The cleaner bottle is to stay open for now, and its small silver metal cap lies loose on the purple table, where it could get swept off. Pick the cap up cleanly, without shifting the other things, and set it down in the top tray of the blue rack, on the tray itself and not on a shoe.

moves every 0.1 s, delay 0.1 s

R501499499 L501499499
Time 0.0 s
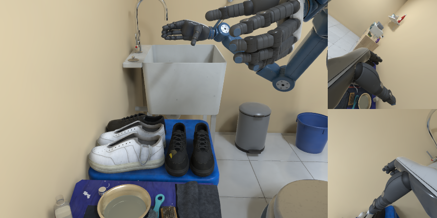C526 R513551560444522420419466547136t521485675i530648677m506649678r482650673l460647646e661612577 L525518377402519492489489599136t521515675i530352677m506351678r482350673l460353646e593447324

hold
Ri501500500m501500500r500485502l500497502
Ri503500500m502500500r501441491l502469509
Rm503500500r502416458l509424494
Ri503501500r503428424l511413455
Rr501466433l506444432
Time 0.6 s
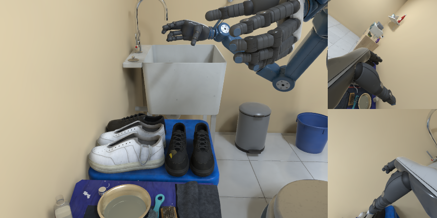C526 R513551560444522420419466547136t521485675i533648677m508649678r484574648l466590651e661612577 L525518377402519492489489599136t521515675i530352677m506351678r482350673l460353646e593447324

Rr501493464l502483451
Rr501500491l501500480
Ri500499500r501500497l501501493
R499498495t500504501i500496501m500496500
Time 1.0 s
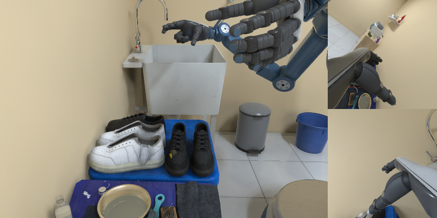C526 R513551560444522420419466547136t521484675i534648677m509649678r486557595l470554590e661612577 L525518377402519492489489599136t521515675i530352677m506351678r482350673l460353646e593447324

R496499488501499500500t500507502i500494501m500493500
R491500477503498499500t500510501i500494499m500490500
R486502467504497498500t500510500i500496498m500489500
R482502458505496497500t500511500m500489500
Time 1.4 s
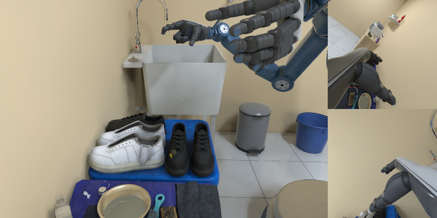C526 R510551553446524419417466545124t522493677i533637680m509641678r486557594l470555585e657612576 L525518377402519492489489599136t521515675i530352677m506351678r482350673l460353646e593447324

R479502452506496496500t500510500i500496499m500489500
R478503449507495496500t500510500i500493500m500489500e465496493
R478503449508495495500t500511500i500490500m500489500e462494492
R478503449508494495500t500511500i500489500m500489500e460492492
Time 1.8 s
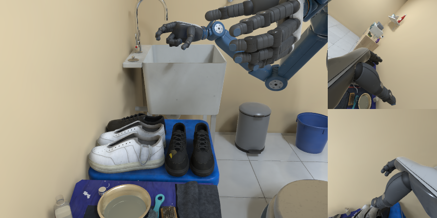C526 R501554533454534418412467535101t522506677i533630678m509626678r486557594l470555585e643610574 L525518377402519491489489599136t521515675i530352677m506351678r482350673l460353646e593447324

R478502449508494495500t500511500i500489500m500489500
R478503448509494495500t500510500i500489500m500489500
R478503448509494495500t500509500i500489500m500489500
R478503448509493495500t500509500i500489500m500489500
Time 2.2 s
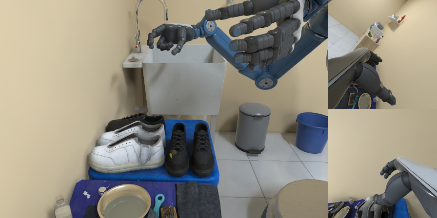C526 R492556511465547419407470523074t522519677i533616678m509613678r486557594l470555585e626605571 L525518377402519491489489599136t521515675i530352677m506351678r482350673l460353646e593447324

R477504449509493495500t500509500i500489500m500489500
R477503449510493495500t500509500i500489500m500489500
R478504448510494495500t500510500i500489500m500495500
R478504447509494495500t500509500i500495500m500495500
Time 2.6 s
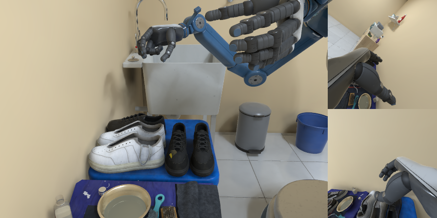C526 R483559489478560423403476508049t522530677i533602678m509599678r486557594l470555585e607597564 L525518377402519491489489599136t521515675i530352677m506351678r482350673l460353646e593447324

R478505448509494495500t500503500i500495500
R478504448509494495500i500499500m500499500
R478505448509494495500t500507498i500494499m500496499r500501498l500501498
R479506447509494496500t500502500i500499500m501500500r500501500l500501500
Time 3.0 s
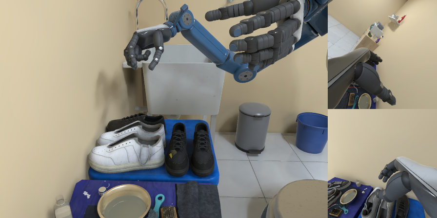C526 R474562467492571430401484496040t522535677i533596678m508596678r486557594l470555585e589586551 L525518377402519491489489599136t521515675i530352677m506351678r482350673l460353646e593447324

R479506447508494496500t500506499i500497499m500497499r500500499l500500499
R480507447507495496500t500498501i500502501m500502501r500500501l501500501e466464474
R480508447507496497500m500501500e467456482
R480509450507496498500e471461473
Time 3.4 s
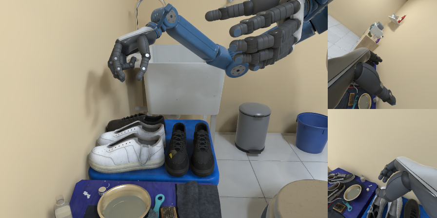C526 R465567445504579438401493484034t522539676i533595678m509595678r486557593l470556584e575571540 L525518377402519491489489599136t521515675i530352677m506351678r482350673l460353646e593447324

R481510450506497498500e476471458
R484513452504498498500e484481454
R488514456e490487460
R492514467e496495470
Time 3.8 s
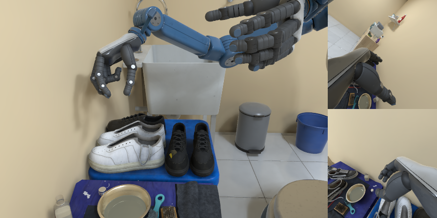C526 R457572425511583445402499478037t522538677i533596679m509595678r486557594l470556585e567561523 L525518377402519491489489599136t521515675i530352677m506351678r482350673l460353646e593447324

R497512479
R500508490
R501503496
hold
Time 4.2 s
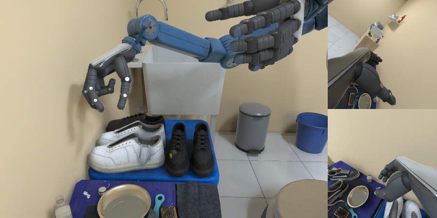C526 R455577416510583445402498479037t522538677i533596679m509595678r486557594l470556585e567561518 L525518377402519492489489599136t521515675i530352677m506351678r482350673l460353646e593447324

hold
hold
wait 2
R502497502
R502496502
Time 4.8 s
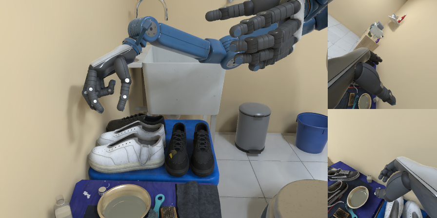C526 R455577416510583445402497479037t522538677i533596679m509595678r486557594l470556585e567562518 L525518377402519492489489599136t521515675i530352677m506351678r482350673l460353646e593447324

hold
hold
hold
R502500501 L502500501
R502504501e500505497 L502505501e498507500
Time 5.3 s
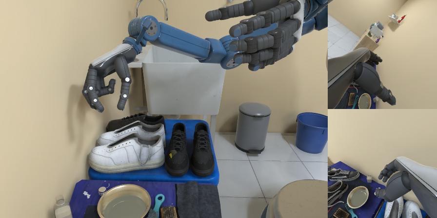C526 R456577416509583445402497479037t522538677i533596679m509595678r486557594l470556585e567562519 L525518377402519492489489599136t521515675i530352677m506351678r482350673l460353646e593447324

R501511501e499511497 L501511501e498514500
R501518500e499517497 L501518501e498521501
R501523501e500521497 L501523501e496524501
R501524501e501523497 L501525501e495525502
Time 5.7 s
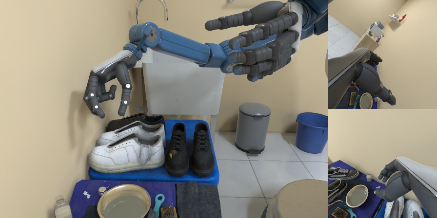C526 R456585416510583445402497479037t522538677i533596679m509595678r486557594l470556585e567569518 L525526377402519492489489599136t521515675i530352677m506351678r482350673l460353646e592454325

R501523501e500522497 L501523502e496524502
R502522501e500522497 L502522502e497525501
R502521501e500521497 L502520501e498524500
R501518501e499519497 L501518501e499522499
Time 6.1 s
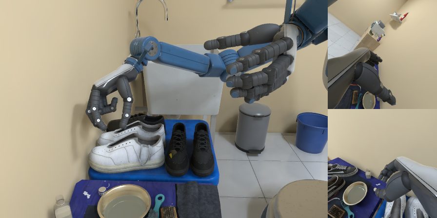C526 R456595417509583445402497479037t522538677i533596679m509595678r486557594l470556585e567579518 L525536377402519492489489599136t521515675i530352677m506351678r482350673l460353646e591464325

R501518500e499519497 L501519501e499522500
R501520501e499520497 L501520501e498523501
R501519501e499520497 L501519501e499522500
R501518501e499519497 L501518501e499522500
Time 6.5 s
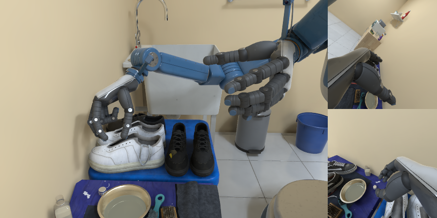C526 R456604417509583445402497479037t522538677i533596679m509595678r486557594l470556585e567588518 L525545377402519492489489599136t521515675i530352677m506351678r482350673l460353646e592473325

R501518500e499519497 L502519501e499522500
R501517501e499519498 L502517501e500522500
R501513501e498516498 L501513501e502519499
R501505501e498509498 L501506501e501511499
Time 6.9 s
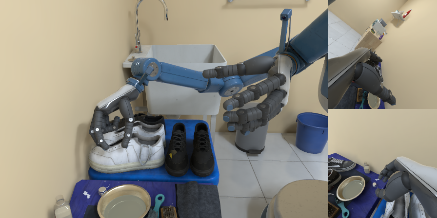C526 R456612416509583445402497479037t522538677i533596679m509595678r486557594l470556585e567596518 L525553377402519492489489599136t521515675i530352677m506351678r482350673l460353646e593481325

hold
hold
hold
hold
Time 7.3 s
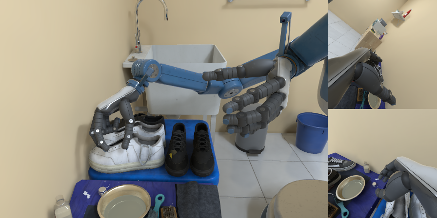C526 R456611416509583445402497479037t522538677i533596679m509595678r486557594l470556585e567597518 L525553377402519492489489599136t521515675i530352677m506351678r482350673l460353646e593482324

R498504494503500501500
R496509487507500502500
R494513480512500503500e490475480
R493516476515501504500e487465478
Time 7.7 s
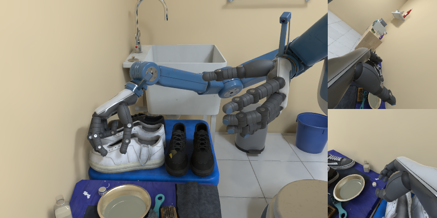C526 R454616412508588453402498479037t522537677i533596679m509595678r486557594l470556585e565592513 L525553377402519492489489599136t521515675i530352677m506351678r482350673l460353646e593482324

R491516476517501505500e486458471
R492518476519501505500e490457462
R492520478519501505500e495460453
R493523479518501505500e502467446
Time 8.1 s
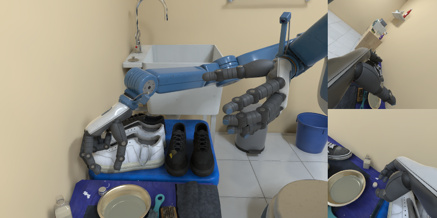C526 R449625402503597477402498478037t522537677i533596679m509595678r486557594l470556585e560574499 L525553377402519491489489599136t521515675i530352677m506351678r482350673l460353646e593482325

R494525485512501505500e504479453
R496523490507501504500e507490464
R498518497e506499478
R501513499e503502486
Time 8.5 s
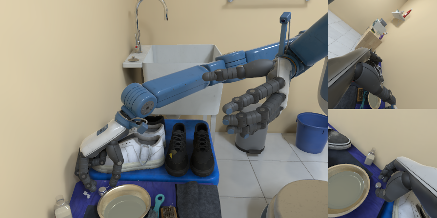C526 R447635398500599489402497479037t522537677i533596679m509595678r486557594l470556585e562569485 L525553377402519492489489599136t521515675i530352677m506351678r482350673l460353646e593482325

R501506502
hold
hold
hold
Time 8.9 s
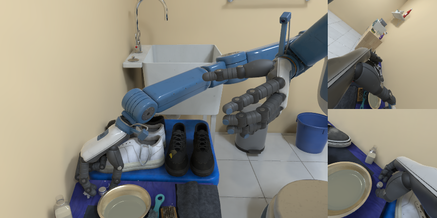C526 R447637398498599489402496479037t522537677i533596679m509595678r486557594l470556585e562569485 L525553377402519492489489599136t521515675i530352677m506351678r482350673l460353646e593482325

R502499501
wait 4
R503499501t500504500i500495500m500497501
R502501501t500506500i500493500m500496501
R502502501i500493499m500495500
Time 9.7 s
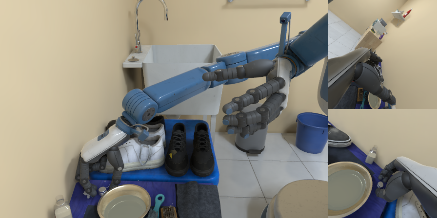C526 R447638398498599489402496479031t522540677i533592679m509593678r486557594l470556585e562569485 L525553377402519492489489599136t521515675i530352677m506351678r482350673l460353646e593482325

R502502501t500505500i500493500m500494500
R502498501t500505500i500494500m500494500
Ri500495500m500494500
Rt500505500i500493500m500494500
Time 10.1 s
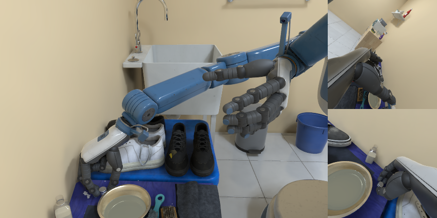C526 R447638398499599489402496479018t522546677i533584679m509586678r486557594l470556585e562569485 L525553377402519492489489599136t521515675i530352677m506351678r482350673l460353646e593482325

Rt499500500i500498500m500494500
Rt500504499i500498499m500498499l500500499
Rt500505498r500500497l500500497
Rt501509497i500498499m500499498r500500496l500500496
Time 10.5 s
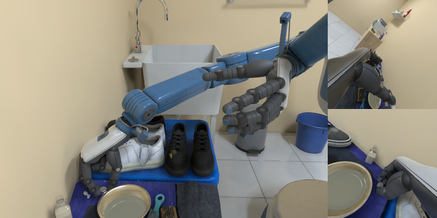C526 R447638398498599489402496479016t522546677i534583678m509584678r486557593l470556584e562569485 L525553377402519492489489599136t521515675i530352677m506351678r482350673l460353646e593482325

Rt501511497i499496499m500496498r500500496l501501496
Ri499495498r500500496l501501496
Rr500500496l501501496
Rt500506499i499496499r500501496
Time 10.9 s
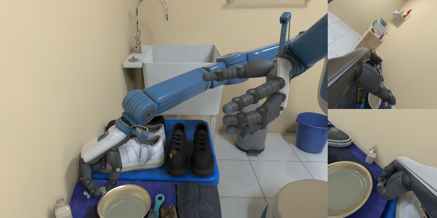C526 R447638398498599489402496479015t522548676i534582678m509585678r486557587l470557579e562569485 L525553377402519492489489599136t521515675i530352677m506351678r482350673l460353646e593482325

Rr500501496l500501497
R503497501r500501496l500501497
R503494501t501507498m499496498r500501496l500501497
R502488502499500500500
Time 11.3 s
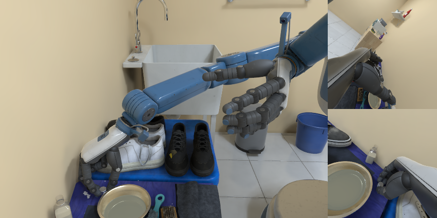C526 R447637398498599489402496479015t521547677i533582678m509585678r486558582l469558575e562569485 L525553377402519492489489599136t521515675i530352677m506351678r482350673l460353646e593482325

R501481503498500499500r499502498l500501498e499490500
R501474503495500498500e497486506
R501467504490500498500t501508498r499502499e494486519
R501465505485500497500t501509498r500502499e493489526
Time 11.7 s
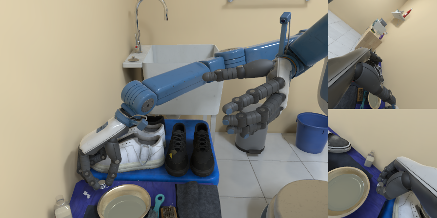C526 R447628398500598482402496479015t522547677i533582678m508584678r486560581l469559573e560564492 L525553377402519492490489599136t521515675i530352677m506351678r482350673l460353646e593482325

R500469506483500496500t501510497i499495498e496495526
R501477505484500496500m500496498r500501499l500500499e496500519
R501487503490500497500t501510497e500502509
hold
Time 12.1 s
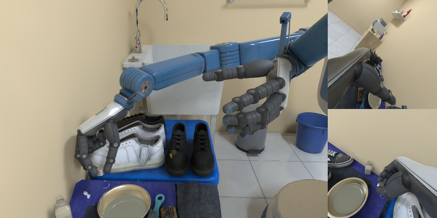C526 R447618399504593463402496481015t522548676i533582678m509585678r486561580l468559572e558562503 L525553377402519492490489599136t521515675i530352677m506351678r482350673l460353646e593482324

Rt501507498i500496499m500496499
Ri500497499m500497499
R502497501 L501498501
R502493501l501500501e501497494 L501493502e498497500
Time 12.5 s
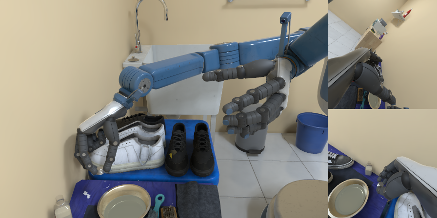C526 R447618398505592462402497480015t522547676i534582678m509585678r486561580l468559572e558562503 L525553377402519492490489599136t521515675i530352677m506351678r482350673l460353646e593482324

R502486501e501490494 L501486501e498490500
R501479501e501482494 L502479501e498482500
R502473501e501478493 L502474501e500478499
R502470501e501477494 L501471501e502477499
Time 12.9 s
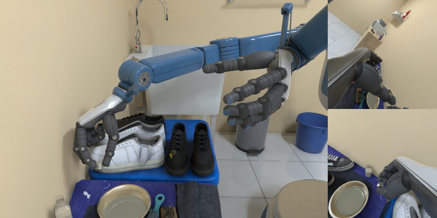C526 R447610398505592462402497480015t522547676i534583678m509585678r486561580l469559573e558555503 L525545377402519492490489599136t521515675i530352677m506351678r482350673l460353646e593475324

R502474501e501479494 L501474501e501479499
R501478501e501481493 L501478501e499481500
R501480501e501483493 L501480501e498482500
R501479501e501483493 L501479501e498482500
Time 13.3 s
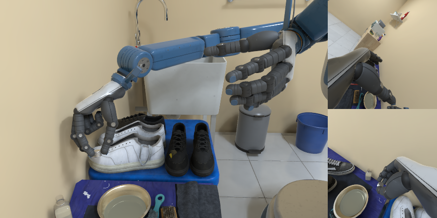C526 R447601398505592462402497480015t522547676i534583678m509585678r486561580l469559573e558546503 L525536377402519492489489599136t521515675i530352677m506351678r482350673l460353646e594465324

R502478501e501482494 L502478501e498482500
R502478501e501481494 L502478501e497482500
R502478501e501481493 L501479501e497481501
R502480501e501482493 L501480501e496482501
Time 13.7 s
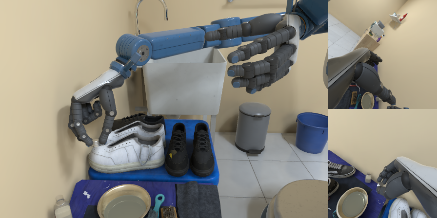C526 R447592398505592462402497480015t522547676i534583678m509585678r486561580l469559573e558537503 L525527377402519492489489599136t521515675i530352677m506351678r482350673l460353646e594457324

R502484501e501484493 L501484502e494484502
R502491501e501491493 Le494492502
hold
hold
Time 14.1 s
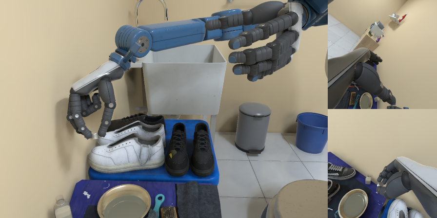C526 R447589398505592462402497480015t522547676i534583678m509585678r486561580l469559573e558532503 L525523377402519492489489599136t521515675i530352677m506351678r482350673l460353646e593452325

R501497501
L502497501
R502497502
R506498508498499500500
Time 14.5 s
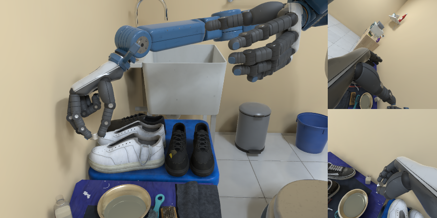C526 R447588398505592462402497480015t522547676i534583678m509585678r486561580l469559573e558532503 L525523377402519492489489599136t521515675i530352677m506351678r482350673l460353646e593452325

R511499516496499500500t501506499i499496499
R517500528493501499500
R522500536489503498500t501508498i498495498m500496498
R525502543487506497500t501510497m500495498l501500500e509522567
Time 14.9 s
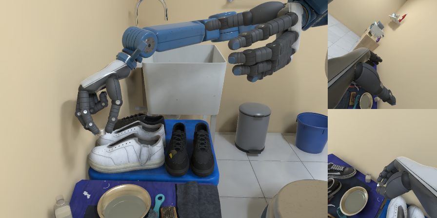C526 R453588407504589454402495483015t522547677i534582678m509585678r486561580l469559573e558537523 L525523377402519492490489599136t521515675i530352677m506351678r482350673l460353646e593452325

R528502546485507497500i499495498e515523570
R531502547488509497500
R532503548492510497500
R533503547496511498500
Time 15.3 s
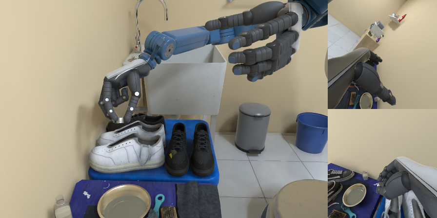C526 R464589426497580440400495498014t522548676i534582678m509585678r486561580l469559573e566546553 L525523377402519492490489599136t521515675i530352677m506351678r482350673l460353646e593452324

R533505547499512498500
R533505546501513498500e523511541
R532505546501513498500e522507537
R532506546502513498500e523507535
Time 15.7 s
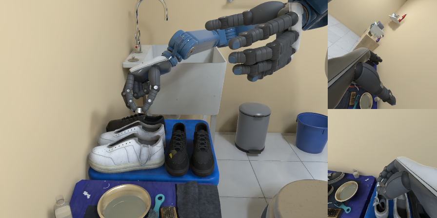C526 R477590446485579441402495518014t522548676i534582678m509585678r486561580l469559573e577552572 L525523377402519492490489599136t521515675i530352677m506351678r482350673l460353646e593452324

R532508546502512498500e524507533
R532509545502512498500e524506531
R532511545502512498500e525505530
R532512544502512498500e525506527
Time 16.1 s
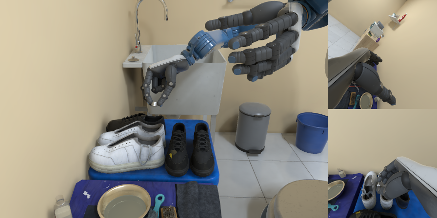C526 R490594465475581446407496537014t522548676i534582678m509585678r486561580l469559573e588555586 L525523377402519492490489599136t521515675i530352677m506351678r482350673l460353646e593452324

R532515543502511498500e527506527
R531518542504509497500e524503523
R531520540507508495500e520499520
R529523536510505493500e514496515
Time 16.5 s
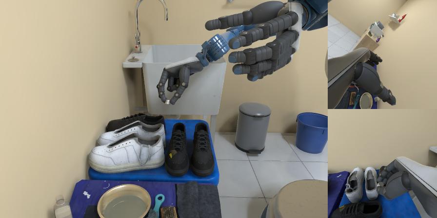C526 R502601483470584454413496550014t522548676i534582678m509585678r486561580l469559573e599556597 L525523377402519492490489599136t521515675i530352677m506351678r482350673l460353646e593452324

R528527533514502492500e508494510
R525531529517500490500
R522534523517499489500
R519540517516500490500
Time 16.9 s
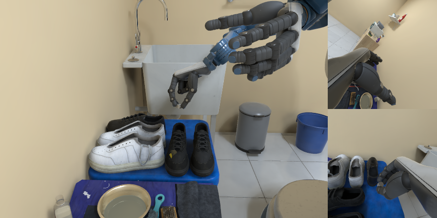C526 R513615496480594473414496550014t522548676i534582678m509585678r486561580l469559573e601555600 L525523377402519492490489599136t521515675i530352677m506351678r482350673l460353646e593452324

R516544512516500491500e488509485
R512542506513500492500e487510483
R507536503509500494500e490511485
R505528501505500497500e494511488
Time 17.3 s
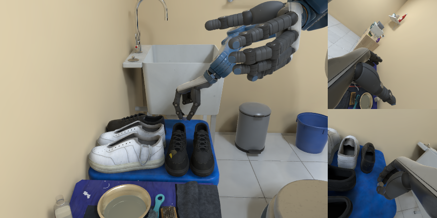C526 R519632501491599490413497549014t522548676i534582678m509585678r486561580l469559573e598559595 L525523377402519492489489599136t521515675i530352677m506351678r482350673l460353646e593452324

R502519501
R501509500t501508498m500496499
Rt501506499i499496499m500497499
hold
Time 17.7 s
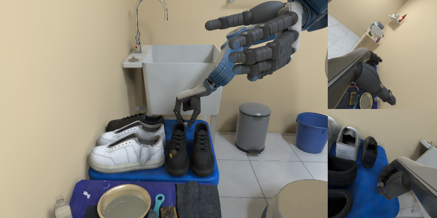C526 R519638501491599492413496549015t522547676i534582678m509585678r486561580l469559573e598562593 L525523377402519492489489599136t521515675i530352677m506351678r482350673l460353646e593452324

hold
Rt501507498
hold
R501499499
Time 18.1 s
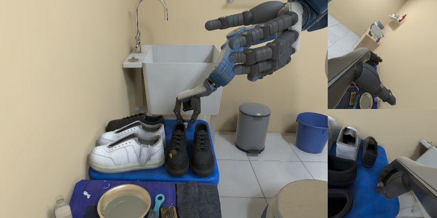C526 R519638501491599492413496549015t522547677i534582678m509585678r486561580l469559573e598562593 L525523377402519492489489599136t521515675i530352677m506351678r482350673l460353646e593452324

R500499499
L501499500
R500499500
hold
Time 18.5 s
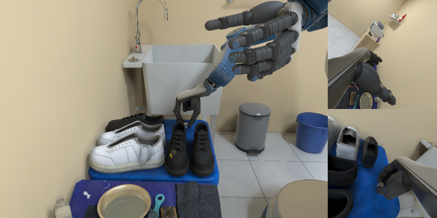C526 R519638501491599492413496549015t522547677i534582678m509585678r486561580l469559573e597562593 L525523377402519492489489599136t521515675i530352677m506351678r482350673l460353646e593452324

hold
R501500500
R501501500
R501503500
R501504500
R501504500
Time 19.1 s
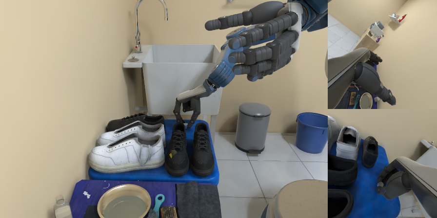C526 R519639501492599492413496549015t522547677i534582678m509585678r486561580l469559573e598563593 L525523377402519492489489599136t521515675i530352677m506351678r482350673l460353646e593452324

R500503500
R500503500
R501503501
R501504501
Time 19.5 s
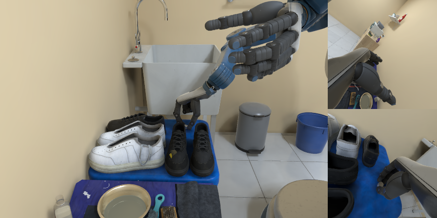C526 R519641500492599492413496549015t522547677i534582678m509585678r486561580l469559573e598564593 L525523377402519492489489599136t521515675i530352677m506351678r482350673l460353646e593452324

R501499500
Rt502508498
hold
hold
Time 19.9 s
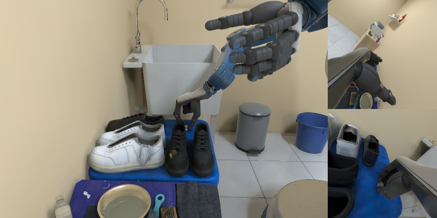C526 R519641500491599492413496549015t522547676i534582678m509585678r486561580l469559573e598564592 L525523377402519492489489599136t521515675i530352677m506351678r482350673l460353646e593452324

hold
hold
Rt501507498i499497499
R501499501t500503500i500499500m500499500
Rt500499500i500501500m500501500
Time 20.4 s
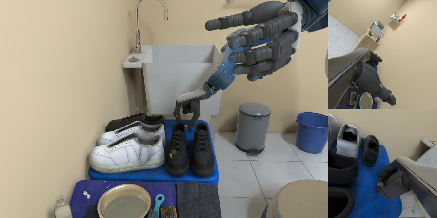C526 R519641500491599492413496549015t522547676i534582678m509585678r486561580l469559573e598564593 L525523377402519492489489599136t521515675i530352677m506351678r482350673l460353646e593452324

hold
Rt500499500i500501500m500501500
Rt500499500i500501500m500501500
Rt500497500i500503500m500503500
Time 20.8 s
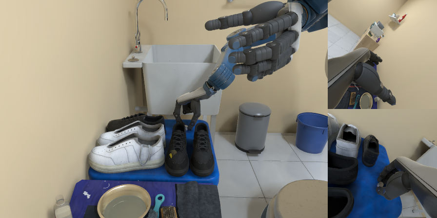C526 R519641501491599492413496549018t522545677i534584678m509586678r486561580l469559573e598564593 L525523377402519492489489599136t521515675i530352677m506351678r482350673l460353646e593452324

Rt500493500i500509500m500508500r500499502l500499502
Rt500491500i500510500m500508500r500500505l500499504
Rt500491500i500507500m500505500r500499506l500498505
Rr500495507l501498508
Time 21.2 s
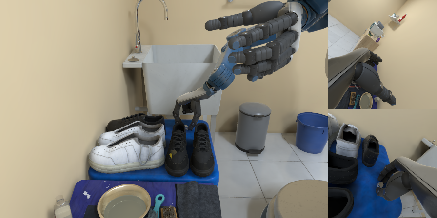C526 R519641501491599492413496549033t522539677i534593678m509594678r486561583l469558575e598564593 L525523377402519492489489599136t521515675i530352677m506351678r482350673l460353646e593452324

Rr500496506
R501498500t499498500r500498506l501499505
R501490500r500501505
R501480501t500501500r500500503l501500502
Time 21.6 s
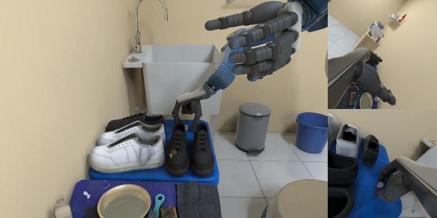C526 R519641501492599492413496549038t521535677i534594678m509594678r486557591l469556583e598563593 L525523377402519492489489599136t521515675i530352677m506351678r482350673l460353646e593452324

R503469504497500502500t500504500r500500502l501500501
R505462508492500504500t500505500e515484522
R508461513488500507500e526482531
R509462516485500509500
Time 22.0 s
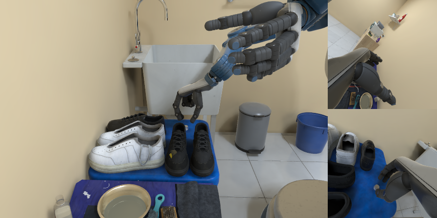C526 R520628503487598485413496550034t521538676i534594678m509594678r486557594l470556584e604557601 L525523377402519492490489599136t521515675i530352677m506351678r482350673l460353646e593452324

R512466518483500509500
R512468519483500508500
R511473518487500507500
R509479515491500505500
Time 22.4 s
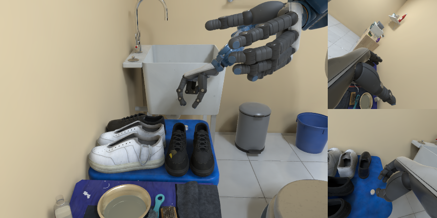C526 R524613509475590464414496551033t521539676i534594678m509594678r486557594l470556584e622551615 L525523377402519492490489599136t521515675i530352677m506351678r482350673l460353646e593452324

R506488509495500503500
hold
hold
hold
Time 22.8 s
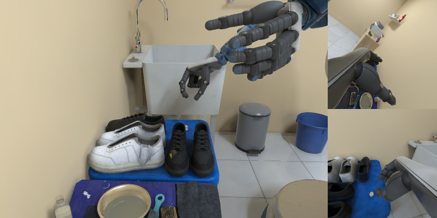C526 R525609512472587459414496551033t521539676i534594678m509594678r486557594l470556584e627549618 L525523377402519492490489599136t521515675i530352677m506351678r482350673l460353646e593452324

hold
hold
hold
hold
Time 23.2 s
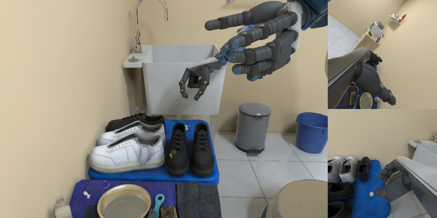C526 R525609512472587459414496551033t521539676i534594678m509594678r486557594l470556584e627549618 L525523377402519492490489599136t521515675i530352677m506351678r482350673l460353646e593452324

hold
hold
hold
hold
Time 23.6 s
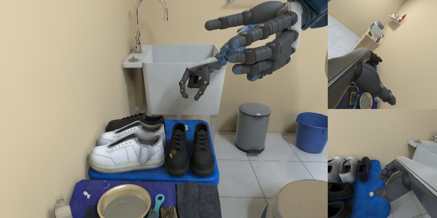C526 R525609512472587459414496551033t521539676i534594678m509594678r486557594l470556584e627549618 L525523377402519492490489599136t521515675i530352677m506351678r482350673l460353646e593452324

done
